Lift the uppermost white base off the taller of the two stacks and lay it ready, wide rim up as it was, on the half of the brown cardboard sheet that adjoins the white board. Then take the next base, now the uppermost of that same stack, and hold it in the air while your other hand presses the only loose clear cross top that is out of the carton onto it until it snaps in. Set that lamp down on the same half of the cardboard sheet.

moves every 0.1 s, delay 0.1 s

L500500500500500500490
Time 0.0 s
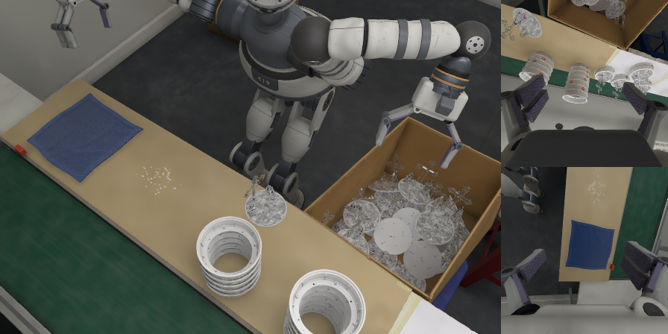C556 R403681466511594469455477414120e405670535 L581680378471584455592512464120e532640414

L494500494498501500500
L485499485496503500475
L474499476493506500500
L465498468490508499478e479512503
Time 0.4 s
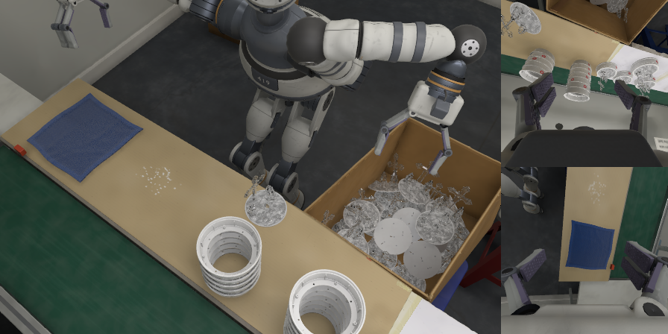C556 R403681466511594469455477414120e405670535 L576680372469582452591510459096e528641415

L461498464489508499500e477515502
L460500462489509500478e479514503
L459501461488509500500e482514503
L459501462488509500479e483515502
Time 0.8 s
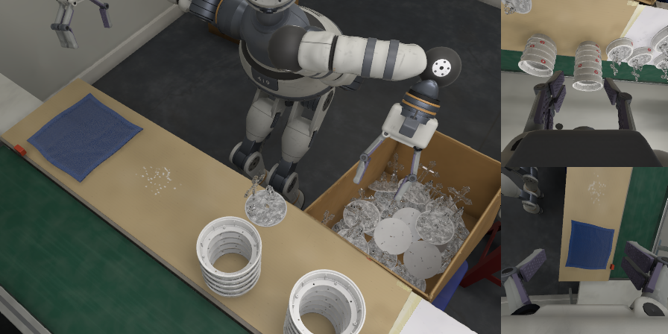C556 R403681466511594469455477414120e405670535 L560680357464575444585502448063e519648416

L459502462487509500500e484515501
L460504462488509500488e487514499
L461507461488509500500e488516497
L462510462488509501500e490517495
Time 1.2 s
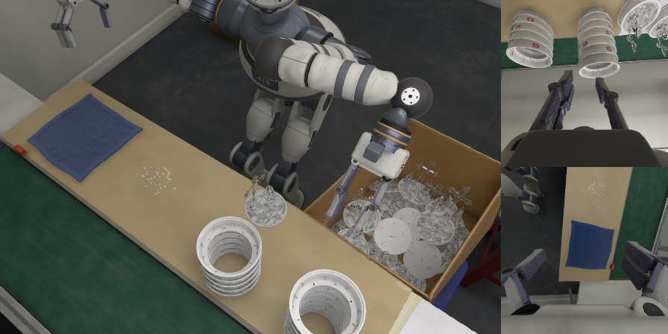C556 R403681466511594469455477414120e405670535 L543681341457566438578492438040e514654415

L467513467489508501500e492517494
L474514473490506500500e494515494
L483513482493504500500e495513495
L491507490496503500500e498506497
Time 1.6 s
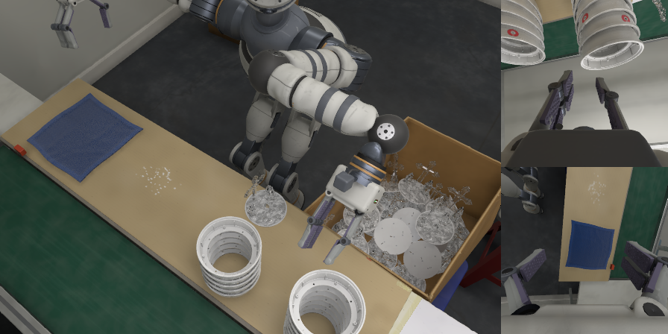C556 R403681466511594469455477414120e405670535 L532687329451558435572484432040e511660413

L496503496
hold
L500501500499500500500
hold
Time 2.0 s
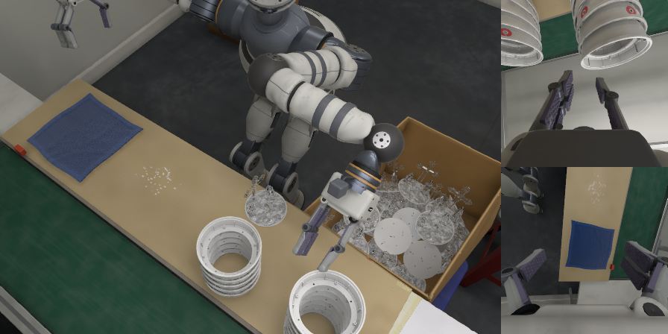C556 R403681466511594469455477414120e405670535 L531688328450557435571483431040e511660412

hold
L499501499
L497506495
L494512491
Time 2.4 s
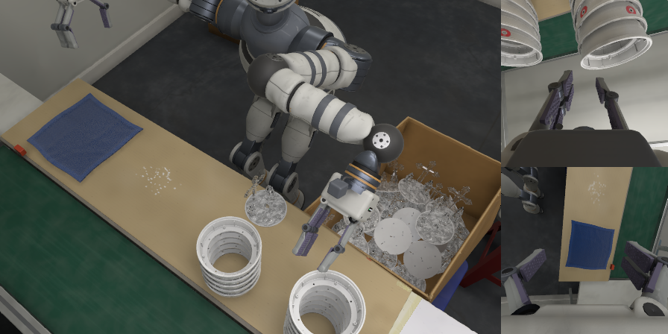C556 R403681466511594469455477414120e405670535 L531689327450557434571483431040e511661412

L492518489
L491519488
L492518489e497513495
L494517491
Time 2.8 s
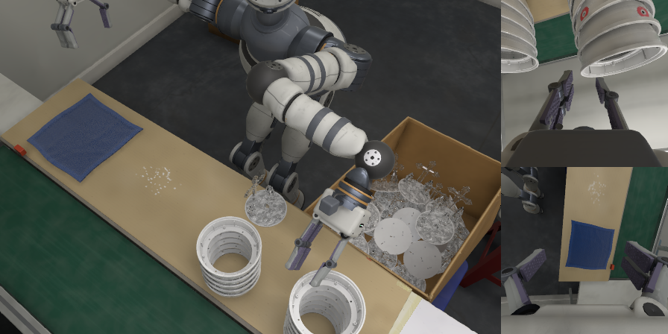C556 R403681466511594469455477414120e405670535 L527696323450557434571483431040e510665410

L495514493
L496510495
L498506497
hold
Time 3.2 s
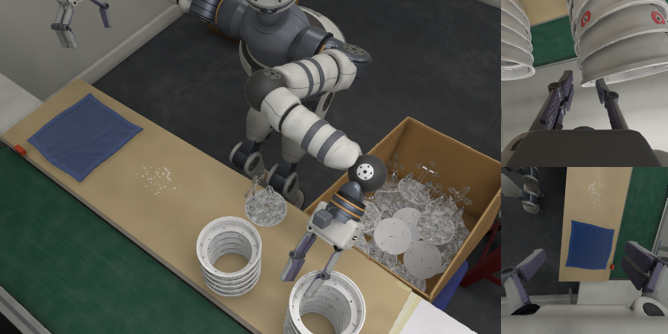C556 R403681466511594469455477414120e405670535 L526701320450557434571483431040e510668409

hold
L500500501500500500461
hold
hold
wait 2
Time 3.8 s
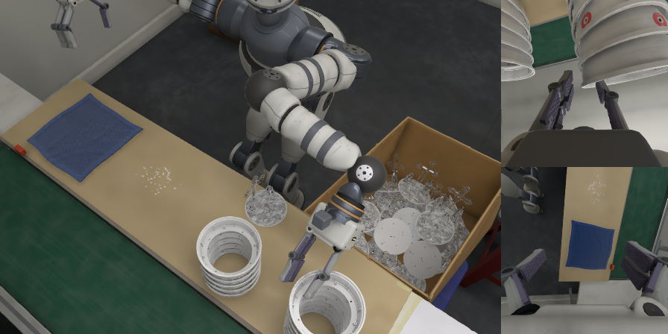C556 R403681466511594469455477414120e405670535 L526701320450557434571482431032e510668409

hold
L500500500
hold
hold
hold
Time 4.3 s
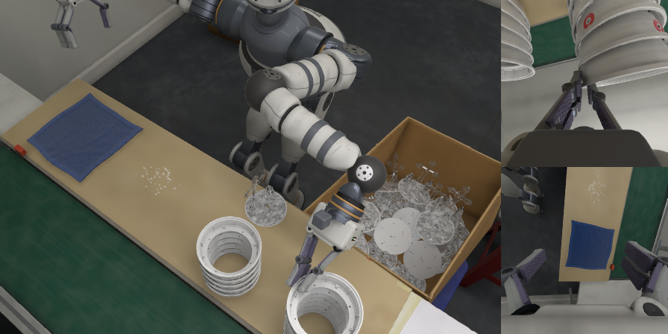C556 R403681466511594469455477414120e405670535 L526701320450557434571483431009e510668409

R502503495500495500496 L500492500
R504506490500490500490 L501485504500501500500
R507508485501485500500 L505484520500506500500e503488504
R508509483501482500484 L509487539500513500500e504487504
R509510481501481500500 L511491549500517500500e508480505
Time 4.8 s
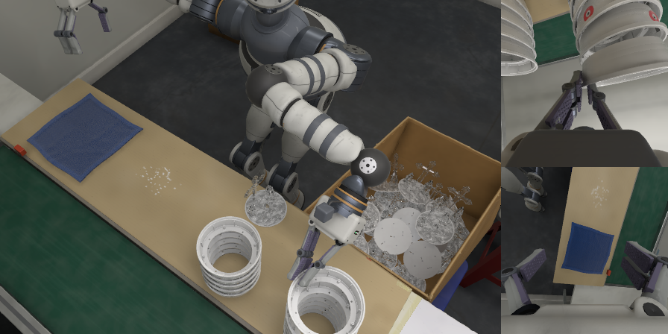C556 R405683462516595472469478407108e404669530 L527696326447556437567482428009e511663411

R509511481501481500494 L513495553501518500500e515469508
R510510482501481500500 L513499554501519500500e523460510
R511509483500480500494 L513503555501520500500e527460510
R511508483500480500500 L514511553501520500500e530467505
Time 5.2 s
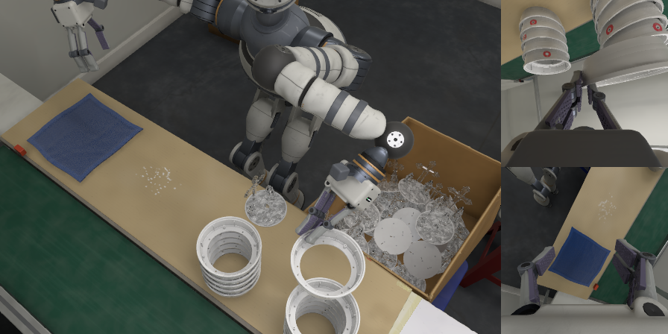C556 R409687454523595479496480402094e404668522 L532694348433556451548482414009e518649415

R510509483501481500494 L514521548501520500500e529479496
R510509483501481501500 L513534538501521500500
R511509484500480501494e503494481 L512543528501521500500
R511509484500481500500 L512550517501520499500e534510467
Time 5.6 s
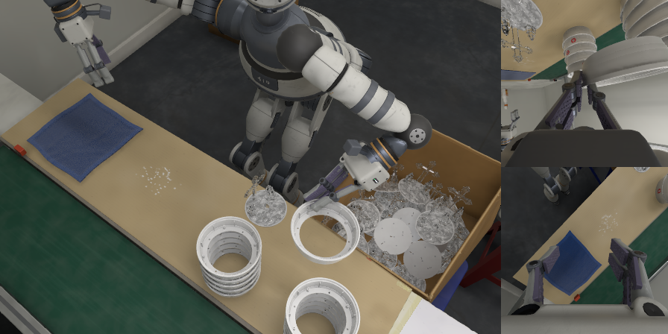C556 R414691447527595488524481405081e404667513 L537704365422555471522482404009e529646409

R512508485501481500494e505493480 L512553509501520499500e538513466
R512507485501481501500e506493479 L512553503500520499500e535522465
R512507486500480501495e508490481 L511553500500518499500e533526468
R512508486500480501500 L507551498500512499500
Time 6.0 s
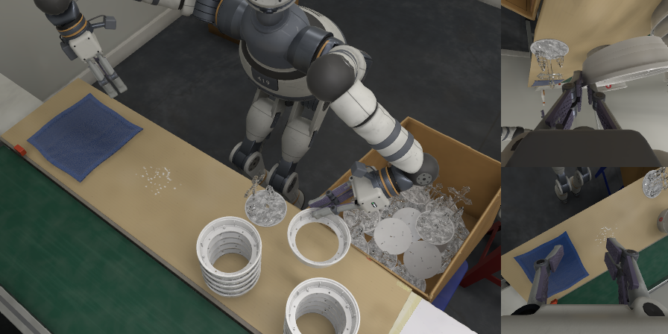C556 R419694441529596497550482415068e407664504 L542726369417555495494482402009e545654395

R512507487500481501494 L504545498499506499500
R512506487501481501500e509495479 L502534498499502499500
R512506488501481501494e511491481 L501522499
R514506488500480501500e511492481 L500514500
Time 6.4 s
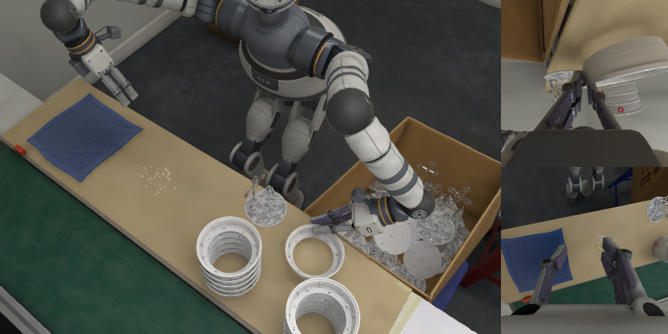C556 R424697435528596506572484432056e411661496 L544743368417555503485482403009e550663388

R513505489500482501500e511493483 L500510501
R508504493500489501500 L500506500
R503501497
hold
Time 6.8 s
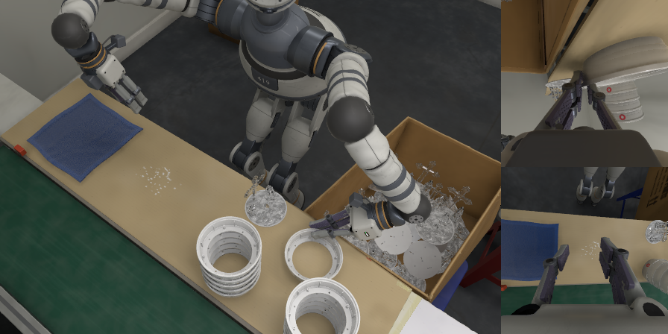C556 R428699432525596512584485449053e414660491 L544746368417555502485482403009e550665388

hold
L500500499
hold
hold
hold
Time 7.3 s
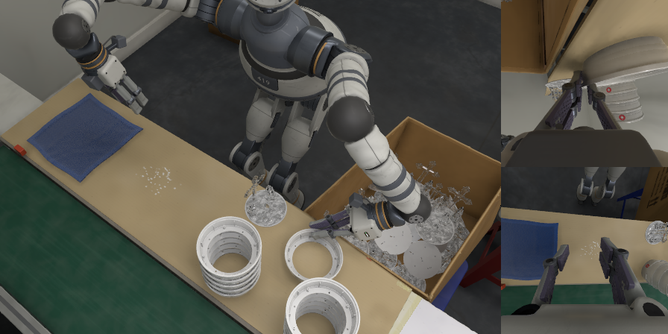C556 R428699432525596512584485448053e414660491 L544746368417556502485482403009e550665388

L500500500500500500531
hold
hold
hold
hold
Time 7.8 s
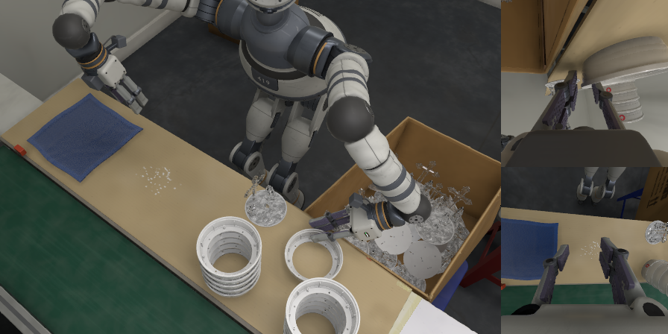C556 R428699432525596512584485448053e414660491 L544746368417556502485482403040e550665388

hold
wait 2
R503502497500495500496 L503493501
R507503494500490500490 L505484500500501500500
R511504491500485500500e510496486 L505474498501503500500
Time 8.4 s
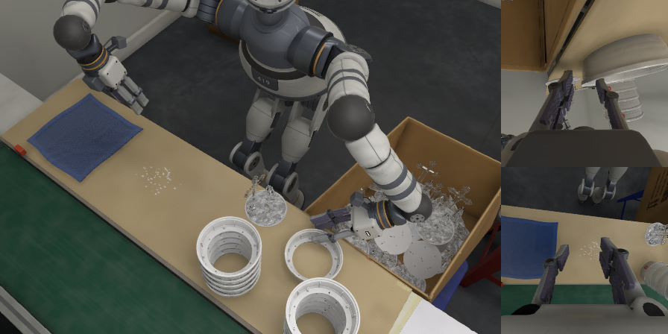C556 R429700431524596514588485454053e415660489 L545743368417556503485482403040e550663389

R513505490500482501483e513493485 L503467495502505501500
R514505489500480501500e512497483 L497464491504510502500e507484508
R515505489499480501489e512498484 L491464488505516502500e511488505
R514505489499481501500 L488467487505519503500e515493502
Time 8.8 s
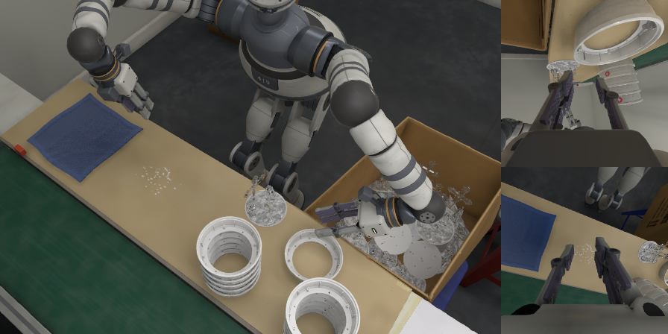C556 R435702426518596519597486480033e420658482 L544729365418554517471487405040e552657392

R514504490499481501500 L488468487503519503500e515498499
R515504490499480501500e514495486 L489471488501519503500e516500498
R515505489499480501500e516494487 L489475489499519503497e518503497
R514503489499480501500 L489478490497519504500e519506496
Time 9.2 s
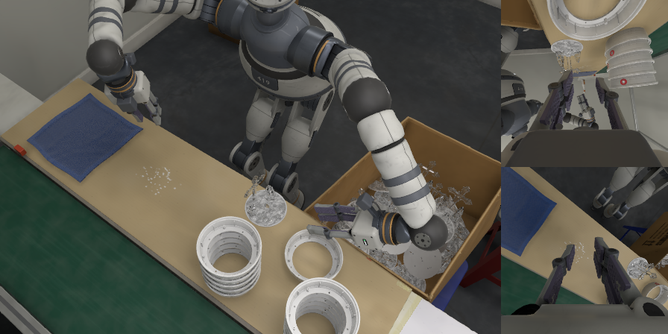C556 R441703422511597522599487508033e426656476 L539716360424551541446488417040e558656391

R514504490499481501500 L490481491496518504500e516510495
R514504490498481501500 L490484492494517503500e511511494
R515503490498480501500 L491487493493517503500e509513494
R515503490499480501500 L492490494491517503500e509514493
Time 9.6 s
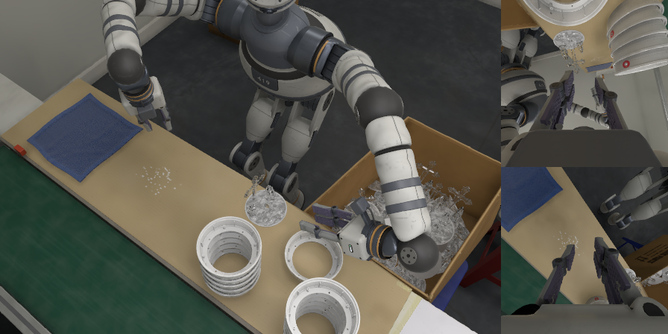C556 R447705418503597523593489536033e431657471 L535710356435552556427480435037e563661389

R515503490499480501500e514497490 L493493495490516503500e511514494
R516503490498481500500e515494493 L493496495489515503500e509512495
R516502491498481501500 L493498496488514503500e504509496
R516503491498480501500 L493501497487514502500e497504498
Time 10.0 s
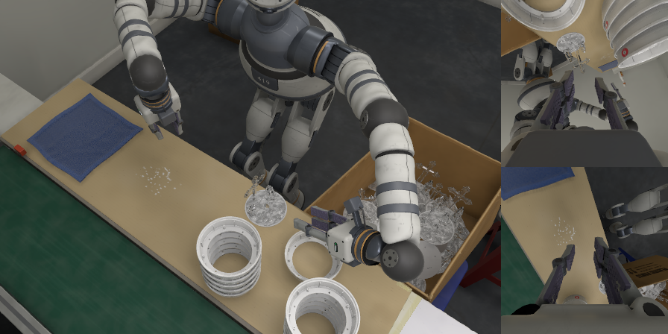C556 R454706414496598521579491561033e437656467 L532707354447559561415468457037e566666386

R515503490498480501500 L493504498487514502500
R515501490498480501500 L494504499486514502500
R516502491498480500500 L494505499485513501500
R516502491498481500500 L495505499485512501500
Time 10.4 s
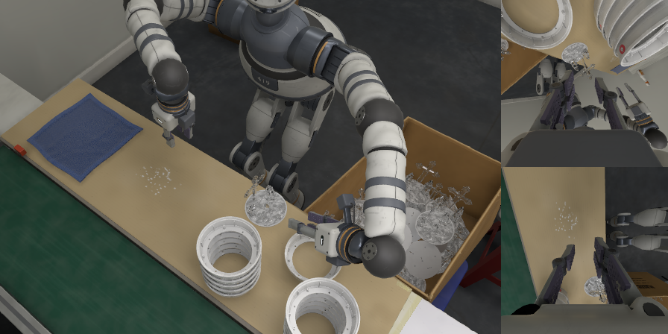C556 R460707410489598516558493581033e442656464 L530709354457570557410461481037e563664387

R516502491497481501500 L495505499485512501500
R516502491497481501500 L495504498485512500500
R517502492498480500500 L495503497485512500497
R517502493498480500500 L495502496485513499500
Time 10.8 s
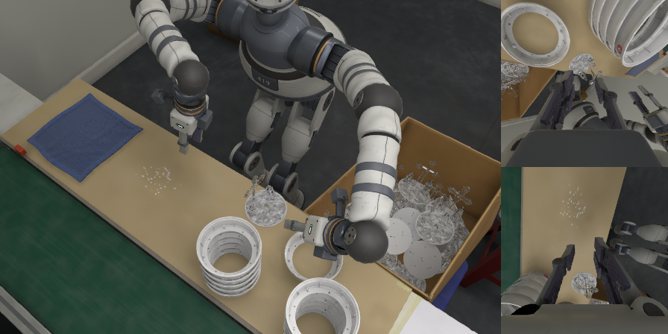C556 R467708407485598509533496594033e446656462 L528711353466581548409459506037e562657391

R517503492497481501500 L496502496485513499500
R518503493497481501500 L495501496485512499500
R518503493498480500500e504503497 L496499495485512498500
R518504494498480500500e503504496 L496497494485513497500
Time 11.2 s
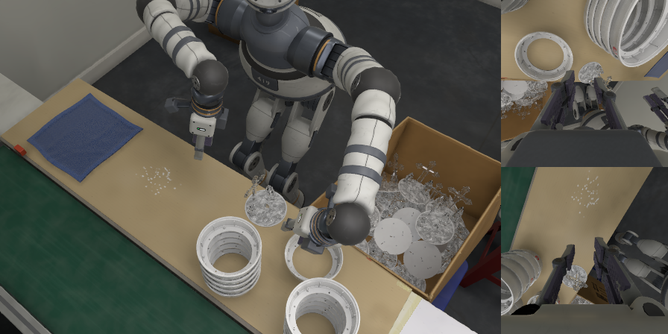C556 R475709404482598501506500600033e449656461 L526712351476591534412465531034e560650395

R518505494497481500500e503503496 L496496493486513497500
R520505495497481500500 L497494492487514496500
R520505495498480500500 L498491491488514495497
R520505495497480501500 L498488488489515495500
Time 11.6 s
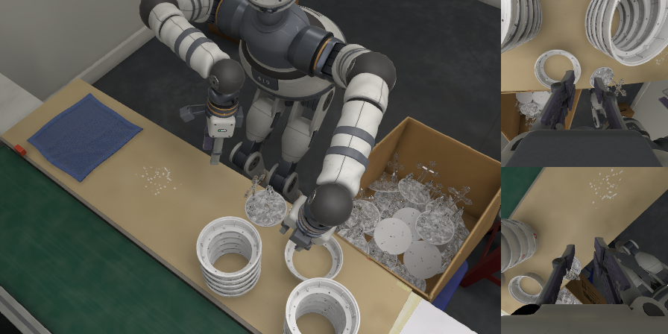C556 R483711402483598493477503597033e451657459 L525709348487597520419478554034e556646399

R520506496497481500500 L499487486490515494500
R521506497498480500500 L501488485489515494500
R521506497498480500500 L502489484488515494500
R521506497497481500500e502506496 L503489482488514495500
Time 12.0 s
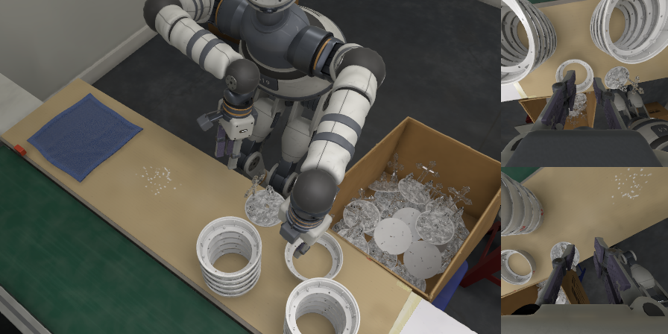C556 R491714400485598485451506587033e454657458 L525704342498600507431494573031e552645400

R521507498497480500500 L503490480487514494500
R522508498498480500500 L504492480487513494500
R522507499498481500500 L504492480487512494497
R519507499498484500500 L505493479486512494500
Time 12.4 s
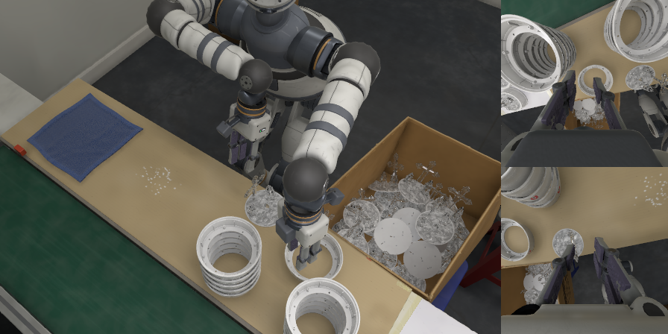C556 R500717399490597478429508570033e455660456 L527700333506599488447513584031e550644402

R515505500498487500500 L505494479486512493500
R509503501498492499500 L505496482489511493500
L504497486491509495500
R500501500 L503498490494505497500
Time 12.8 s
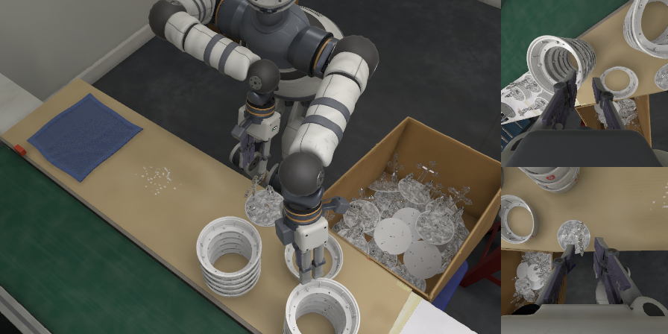C556 R504718400493597475420510560033e455660456 L529699326512595471462531587028e549642404

L502498495497502498500
hold
hold
hold
hold
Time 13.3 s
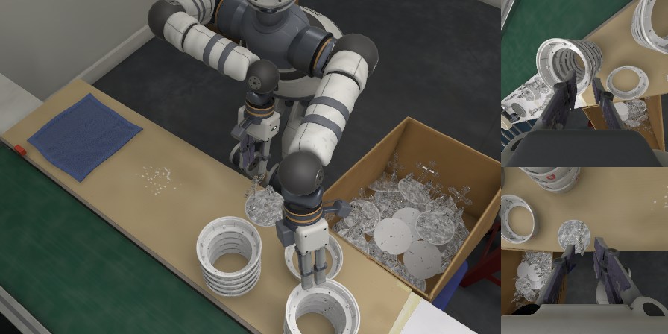C556 R504718400493597475421510560033e455660456 L529698325513594469465534587028e549642404

hold
Re497504499
Re495511496
Re495514495
R501504499498500501500e497513495 L500504499502500501500
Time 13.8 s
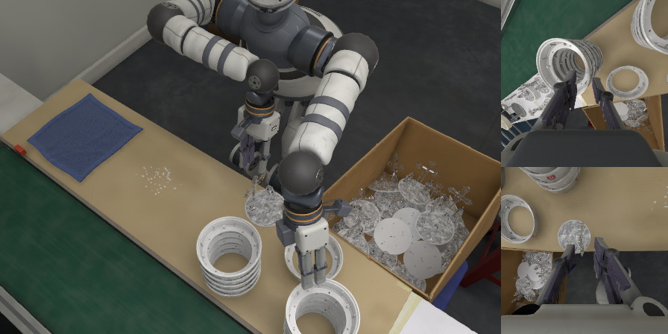C556 R504718400493597475421510560033e454664455 L529698325513594469465534587028e549641404

R502510497496500504500e503507496 L501507498506500503500
R503516496494500506500e507504496 L501512497510500504500
R502520495493500507500 L502517497513500505500
R500521495493500507500 L502518497511500505500
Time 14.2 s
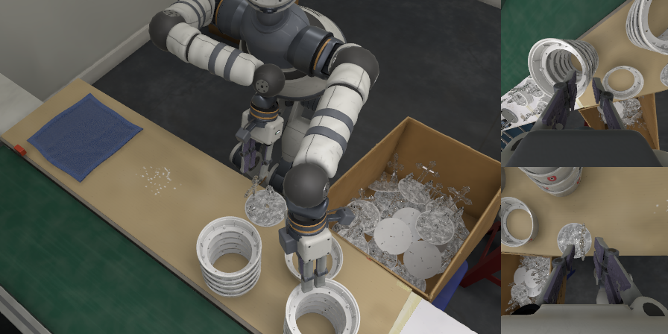C556 R505724398486594467420509559033e456666453 L529703324508598481463521591028e549649397

R498520495493500507500 L502515497507500503500
R497520496493500507500 L502513498504500501500
R497520496494500507500 L501512498503500501500
R498518496494500506500e507509495 L500511498502500501500
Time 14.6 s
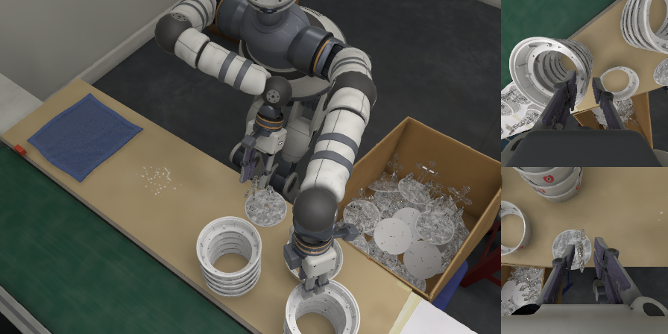C556 R504733396477588459419506558033e459667452 L530708323505599489463512592028e549655393

R498514496495500505500e504511495 L500509498501500501500
R498509498497500503500e502507497 L500506499
Re500503499
L500500500501500500500
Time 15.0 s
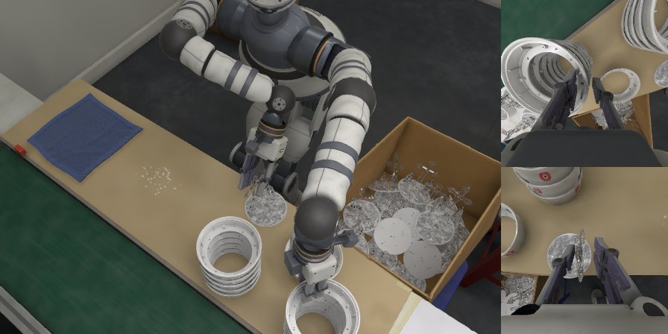C556 R503737395473585454419505558033e461670451 L530711322504599490463511592028e550657392

R500500500500500500467 L500500499501500500473
hold
L500500500
hold
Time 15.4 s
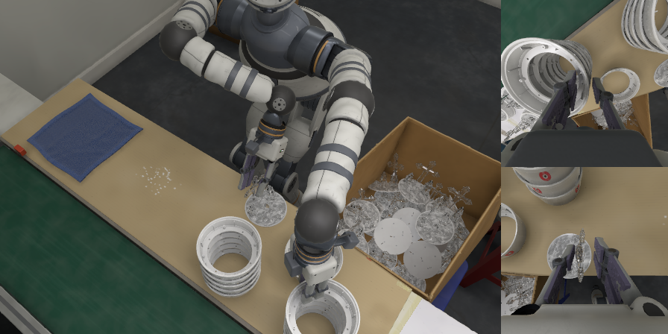C556 R503737395473585454419505558031e461670451 L530711322504600491463510592015e549658391

hold
hold
hold
hold
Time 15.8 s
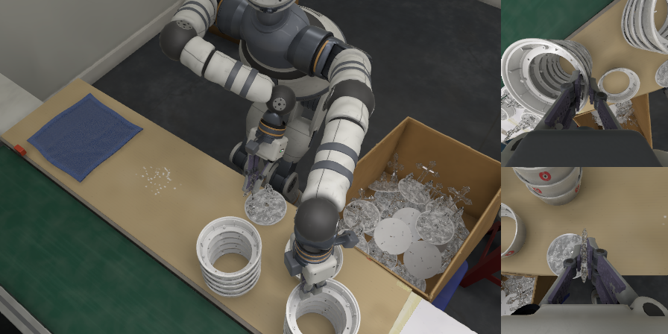C556 R503737395473585454419505558007e461670451 L530711322504599490462510592012e549658391

R500490500 L500494500499500500500
R500479500500501499500 L500486501498501500500
R499473500501505493500 L499474503497503504500
R498473501501508487500 L498468505498505510500
R497475501501510484500e480499505 L497469508499507515500
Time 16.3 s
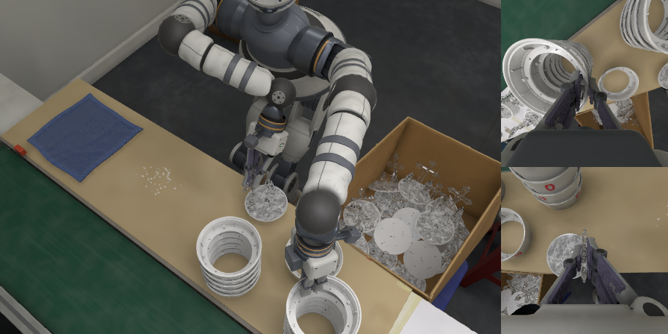C556 R503729395476587456422510562007e457666453 L530703323500599487465512593012e552652394

R496477500501511484500e480501505 L496476510500508517500
R494479500502511484500 L495480513500508518500
R493480500502511484500 L495483515501508517500e536491508
R493483501501509486500 L495487515501507515500e542505500
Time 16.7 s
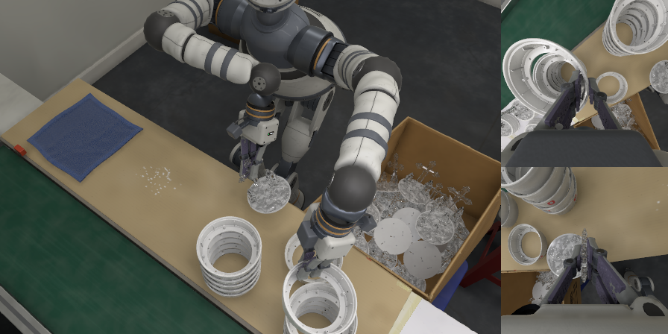C556 R501719395491592461437525573007e449666455 L528694327475596488473505596012e566646398

R494486500501508489500 L496489512501506512500e543518494
R494488500501507490500 L497490511500505511500e538520494
R493486500501508489500 L496490513500506513500e534519496
R491483500501509486500 L494489517500507516500e536522498
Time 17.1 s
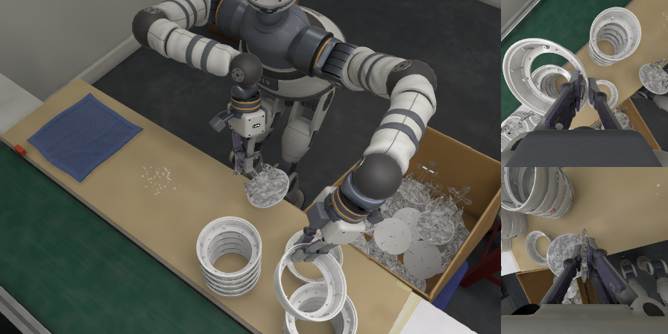C556 R499713395502593463450533580007e443667458 L526689333458590491481501598012e582653397

R490481500502510484500 L494488520501508517500e534524499
R489481500502511484500 L494489521501509518500e530526498
R488480500502511484500 L492490522501509518500e527528499
R488480500502511484500 L492490522501509518500e524531499
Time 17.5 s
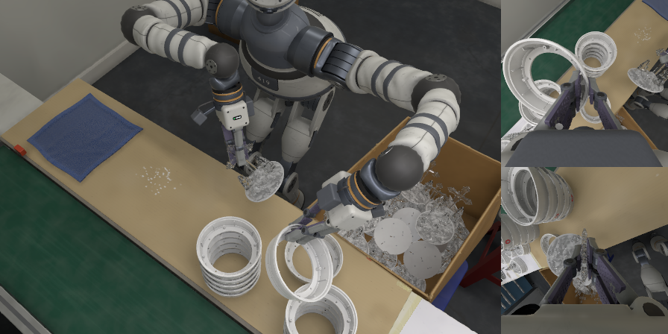C556 R494705396517592464471540587007e435668462 L524684341436577497493498600012e595664397

R488482500502511484500 L493492523501509518500e521531499
R487481499501511483500 L493493523501509518500e519529501
R487481499501511483500 L492493523501509519500e517528502
R487481499502511483500 L491493523501509519500e515526503
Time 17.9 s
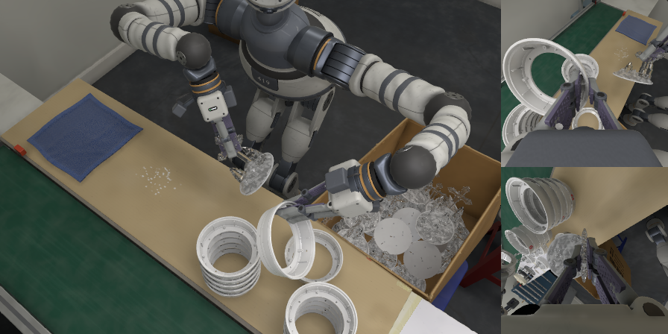C556 R489697395533586462495542591007e427670466 L521680350419559505505498600012e604676397

R487481499502511484500 L492495523501510518500e513523504
R487482498501511484500 L492496524500510518500
R487481498501511484500 L491496524500509518500
R487481498501511483500 L491497524501509518500
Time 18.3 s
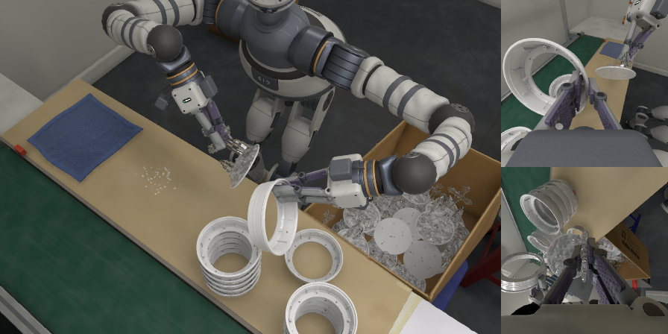C556 R484689395546578458519538591007e422672470 L517678360408536516518502598012e609684400

R487481497501511483500 L491498523501509518500
R488481495502511483500 L490499523501509518500
R490480493502511484500 L489500522501509518500
R494480491501511484500 L489501521501509518500
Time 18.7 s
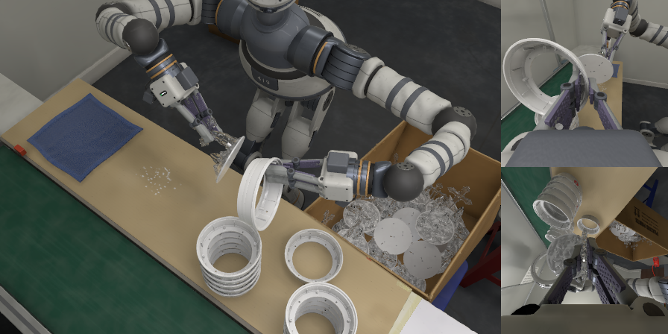C556 R479681393556567452541527587007e418674474 L513677369405512527528508596012e612688402

R500482488501509486500 L490503518501508516500
R507487486500506491500e506502491 L491504514500507513500
R511493487500503495500 L493503509500505509500e496501496
R509497492 L496502505500503505500e497498497
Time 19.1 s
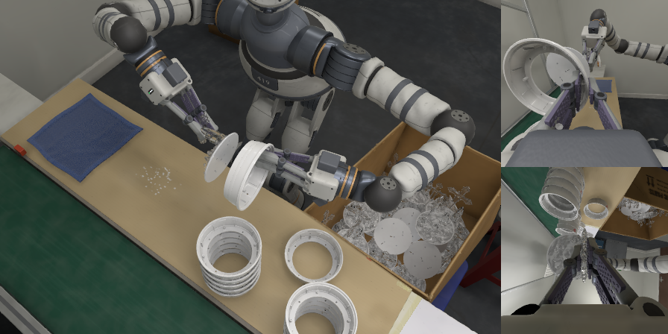C556 R480675388561559446555518582007e420675472 L509678376408493537536514592012e611691400

R504497497
R501502499 L499503501
hold
L500500500500500501500
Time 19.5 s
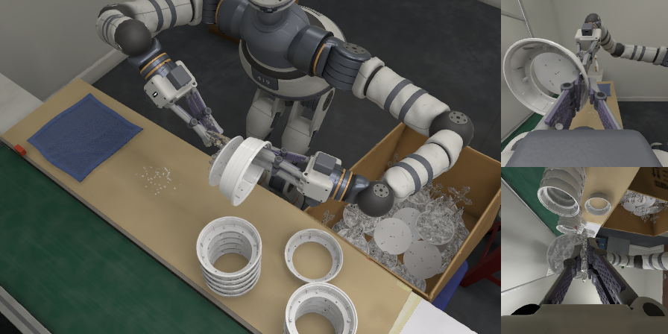C556 R481675387561558446555517581007e420674471 L508678377408490539537515592012e611690400

hold
R500500500
hold
hold
R503501499
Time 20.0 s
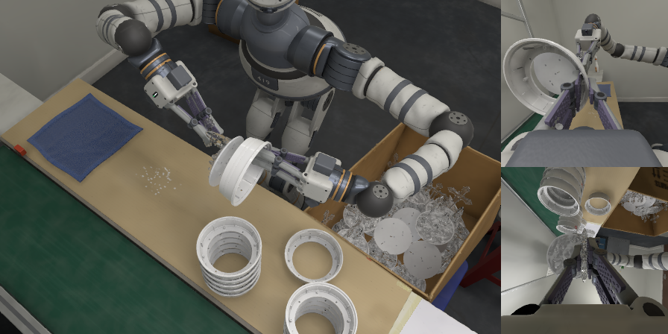C556 R481675387561558446555518581007e420674471 L508678377409489539537516592012e611690400

R506501498
R508501497
R507500497
R505500497
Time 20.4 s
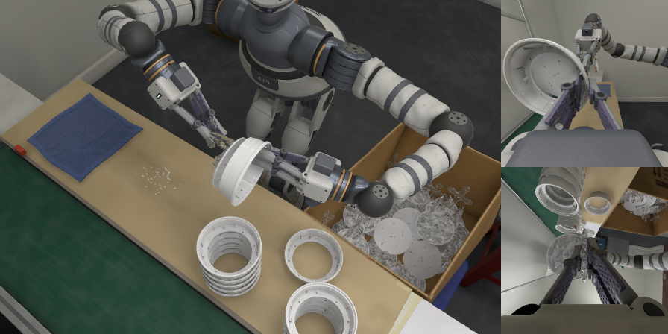C556 R484675386561558446555518582007e422673470 L508678377409489539537516592012e611690400

R505500497
R504501499500499500500
R503501500500498500500
R501500498500496501500
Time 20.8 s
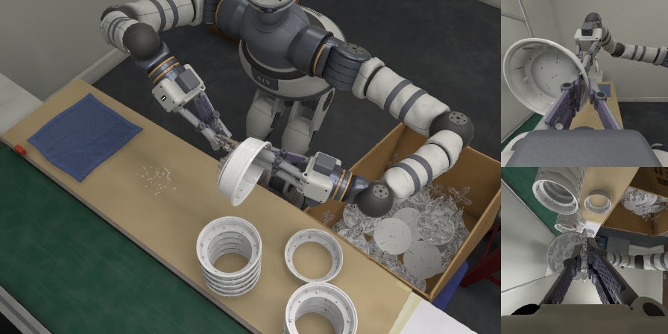C556 R486675385562558447554517582007e423673469 L509678377408489539537516592012e611690400

R501499496500495501500
R503499493501494501500
R505500492501494500500
R507500493500495500500
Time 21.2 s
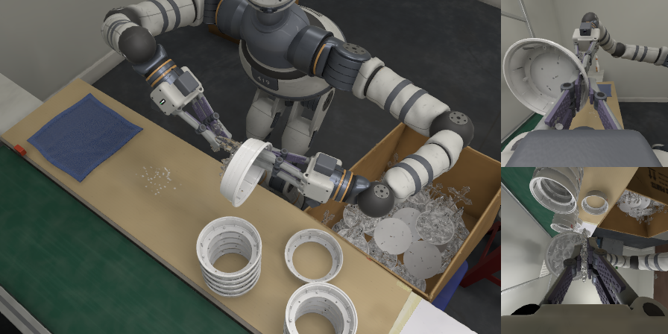C556 R486675383565560453548517586007e427673465 L509678376408489537536516592012e611690401

R507501494500496500500
R508500494500497500500
R509501493500497500500
R510501493500497500500
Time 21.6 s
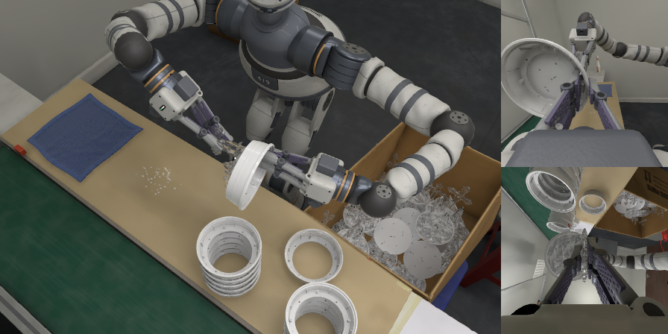C556 R486675381567560456543516589007e430672463 L510678376408488537535515592013e612690401

R511501493500497500500
hold
R510502496
R509502497499499499500
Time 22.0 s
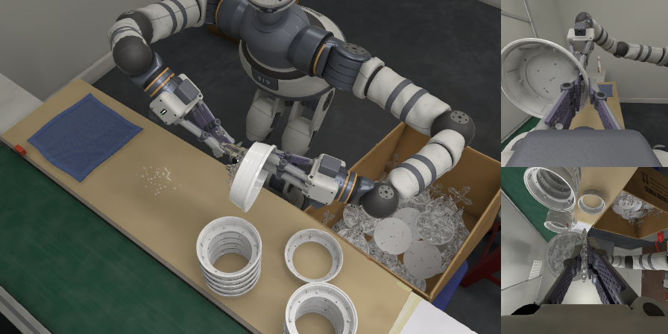C556 R487675380567561459541516590007e433672461 L511678375407488536534516593013e612690401

R509501497
hold
hold
R506501500499501499500
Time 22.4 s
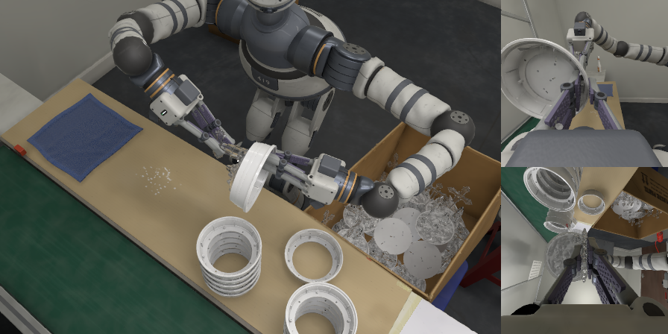C556 R487675380567562459540516590007e433671461 L510678375407488536534516593013e612690401

R503500502498502499500e493505502
R500500505498503499500e489506505
R497500507499503499500e488504507
R496499507499503499500e488502508
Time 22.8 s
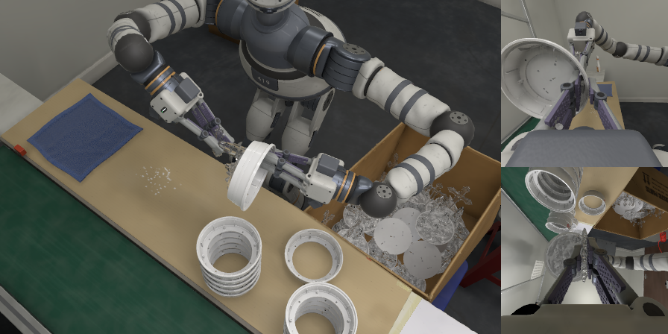C556 R486675381566561456544517588007e429673463 L509678376408489538536516592012e611690401

R495499506499503499500e490503506
Re494501505
R497500501
hold
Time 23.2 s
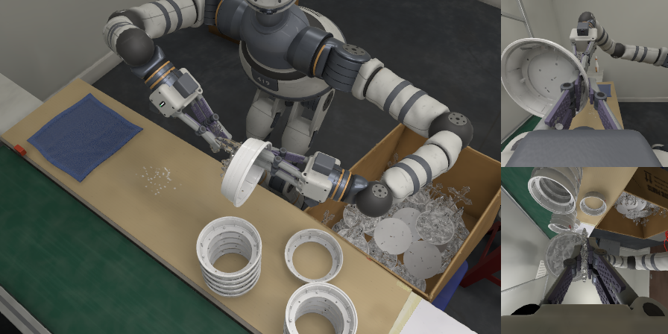C556 R485675383565560453547517587007e427673465 L508678377408489538537516592012e611690400

hold
hold
L502500500500501500518
hold
hold
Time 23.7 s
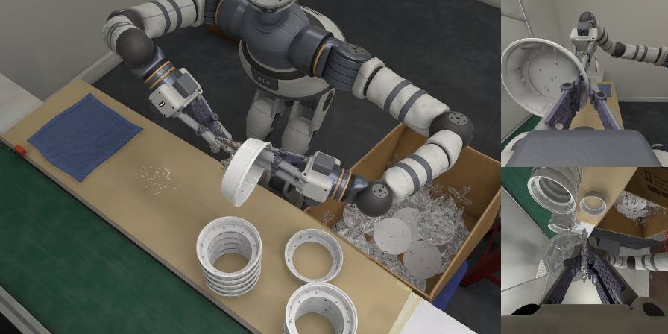C556 R485675383565560453547517587007e427673465 L508678377408489539537516592012e610690400

hold
L501500500500500500500
hold
hold
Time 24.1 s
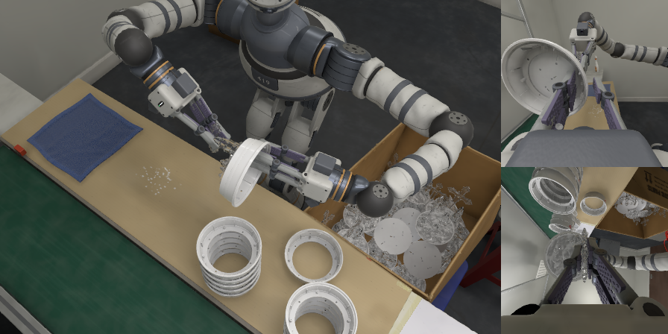C556 R485675383565560453547517587007e426673465 L508678377408489539537516592030e611690400

hold
R491498505 L507500497
R483498511500499501500 L514501493
R480501514499496504500 L521502490
R483506513498493509500 L526503488
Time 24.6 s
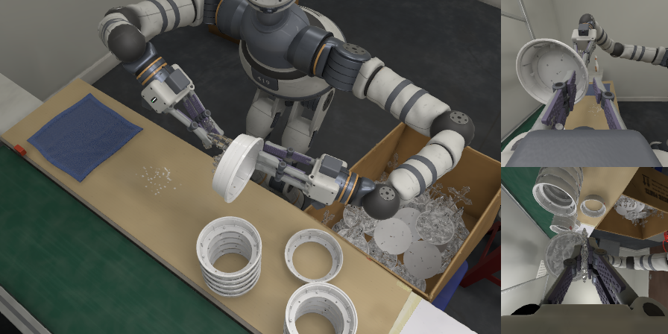C556 R479675387564561454545518588007e423673469 L513678375408489539537516592030e612691402

R490510509497490513500e499499500 L530504486
R496512505496489515500e505499495 L531503485
R501514502496488515500 L531503484
R503515501496488515500 L531502484
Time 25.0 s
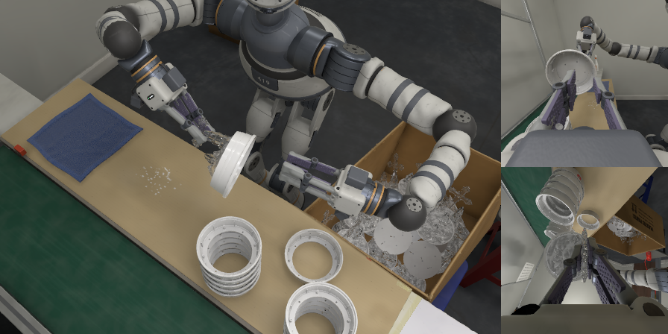C556 R477680390558571460526530592007e424673468 L526680369408489539537516592030e614692404

R504515501496488515500 L527502486
R503515501496488515500 L521501489
R503515500496488515500 L511500494
R503515500496489515500
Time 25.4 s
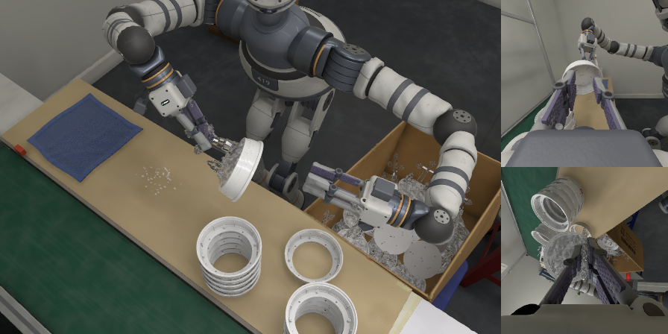C556 R478686390548581465502539592007e428671465 L535681364408489539537516592030e614692404

R503515500496489515500
R503515501496488515500 L500500500
R503515500496488515500
R503514500496488515500
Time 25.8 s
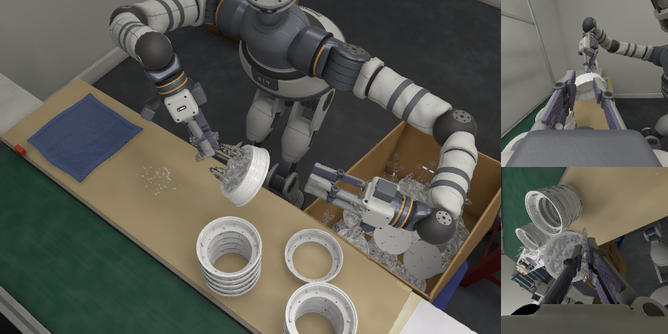C556 R479693390535588467478542588007e431670464 L535680364408489539537516592030e614692404

R502514500496488515500e506501495
R502514500496488515500
R503515500496488515500
R502515500496489515500
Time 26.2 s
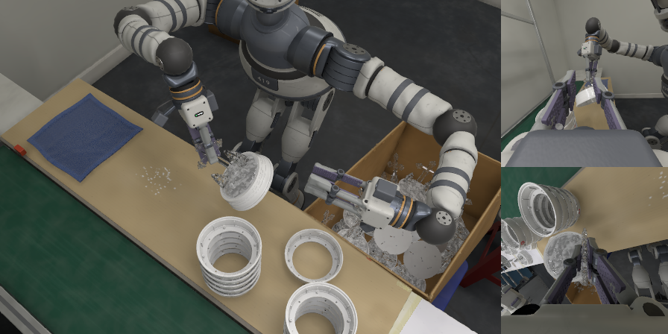C556 R480699390521592467454539580007e433669462 L535680364408489539537516592030e614692404

R502514500496489515500
R502514500496488515500
R502514500496488515500
R501514499496488514500
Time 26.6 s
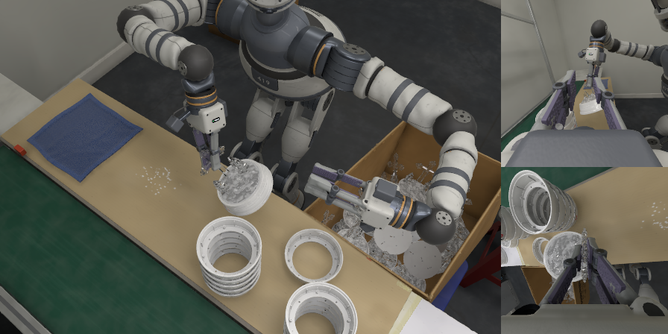C556 R481705390506593463433531568007e435668461 L535680364408489539537516592030e614692404

R501514499496488514500
R501515500496488515500e503502497
R502515500496488515500
R502515500497488515500
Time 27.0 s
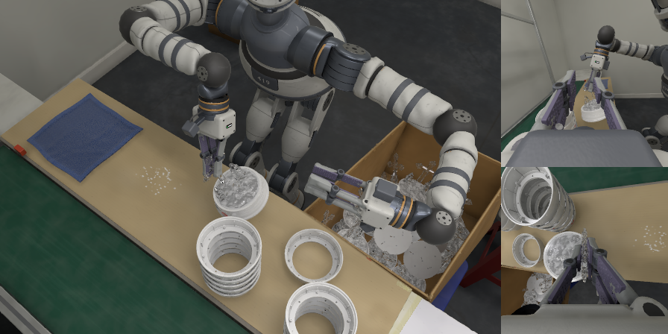C556 R482711389493590458417519553007e437668460 L535680364408489539537516592030e614692404

R501515500497488515500
R501516500496489514500
R500522500497491511500
R500528500498493508500e500512495
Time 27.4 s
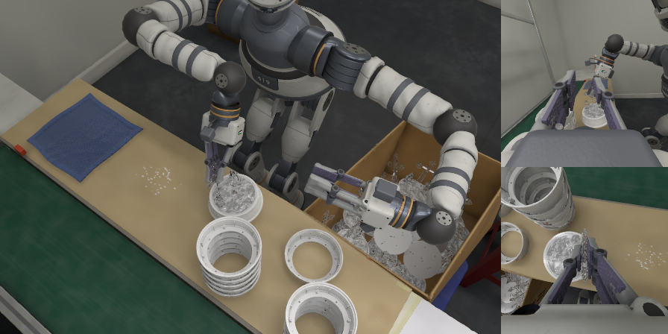C556 R482719389482586451408503539007e439668459 L535680364408489539537516592030e614692404

R500525500499496504500
R500520500
R500514500
R501511500
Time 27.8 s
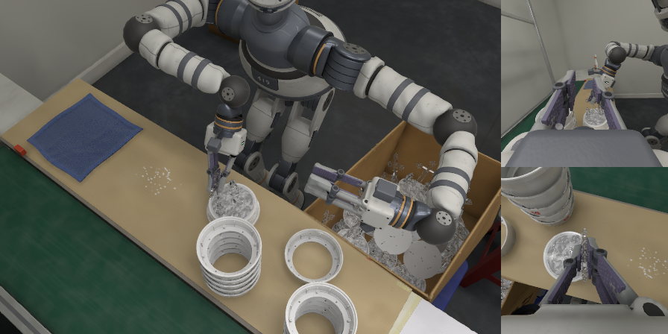C556 R482728389481584450407500536007e438673458 L535680364408489539537516592030e614692404

hold
R500502501
hold
hold
R500500500500500500500
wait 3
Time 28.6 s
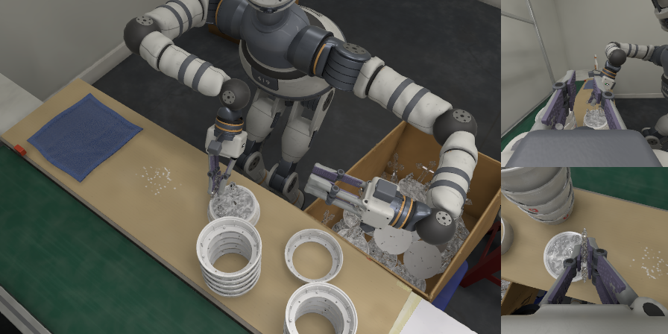C556 R482729389481584450407500536007e438673457 L535680364408489539537516592030e614692404

R500500500500500500525
hold
hold
hold
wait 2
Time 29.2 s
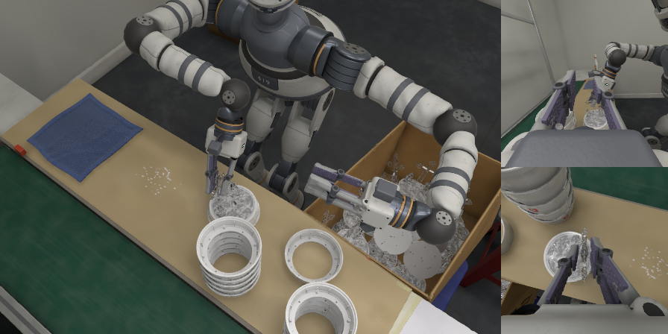C556 R482729389481584450407500536032e438673457 L535680364408489539537516592030e614692404

R500498501
R501493505
R503486509
R505480513
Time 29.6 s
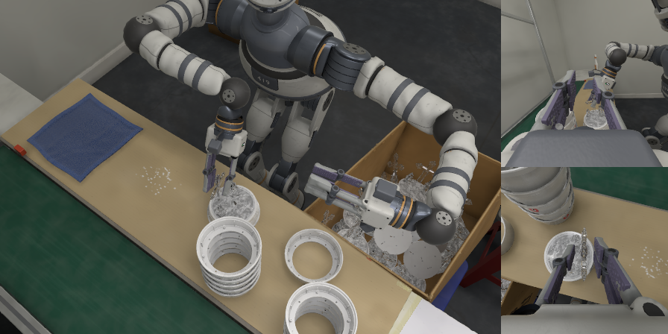C556 R482727390481584450407500536032e438671458 L535680364408489539537516592030e614692404

R506475515e499487506
R506471515e501485506
R506469514e502483507
R506466513e503481508
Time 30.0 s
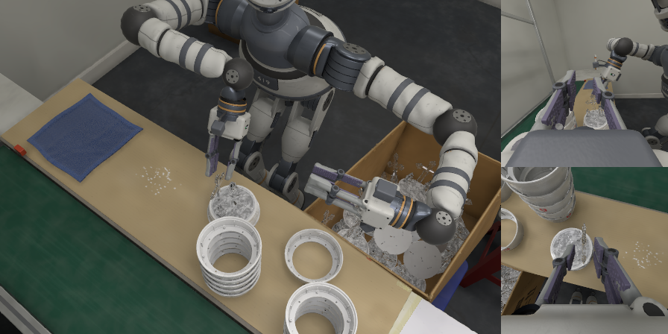C556 R485716396481584449407500536032e438664461 L535680364409489539537516592030e614692404

R505466512e504483507
R504470510e504485506
R503480507e503490504
R501490504
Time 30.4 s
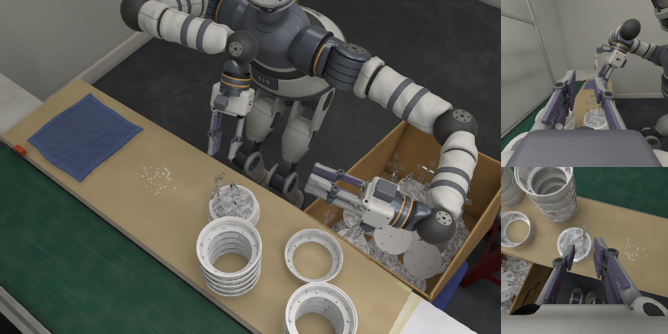C556 R487703401481584450407500536032e439658464 L535680364409489539537516592030e614691404

hold
R500500500
hold
hold
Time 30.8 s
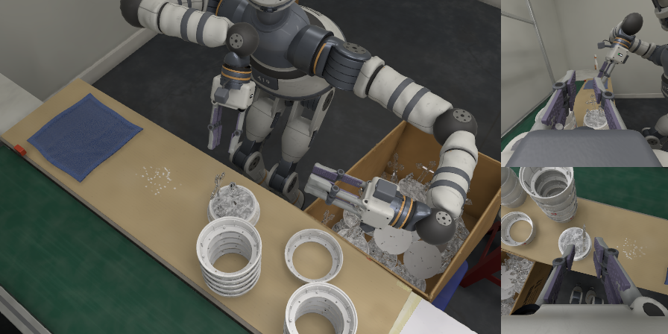C556 R487702402481584450407500536032e439658464 L535680364408489539537516592030e614691404

hold
hold
hold
hold
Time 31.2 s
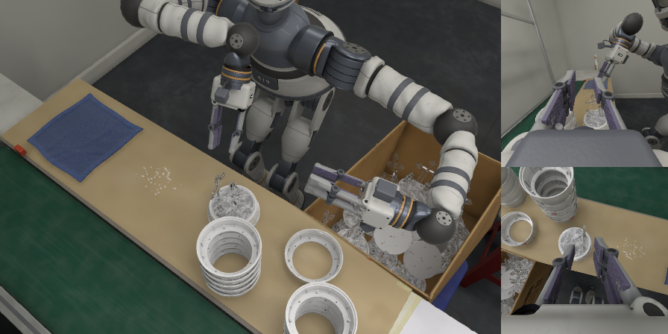C556 R487702402481584450407500536032e439658464 L535680364408489539537516592030e614691404

hold
hold
hold
hold
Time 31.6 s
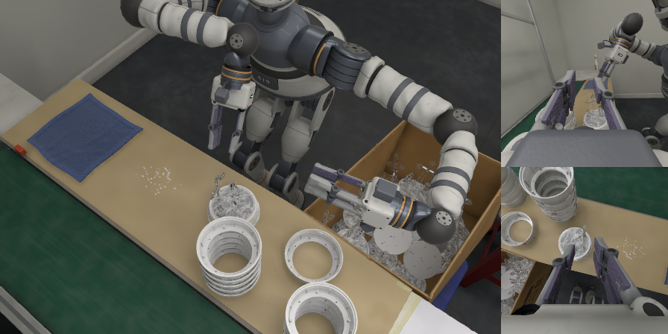C556 R487702402481584450407500536032e439658464 L535680364408489539537516592030e614691404

done
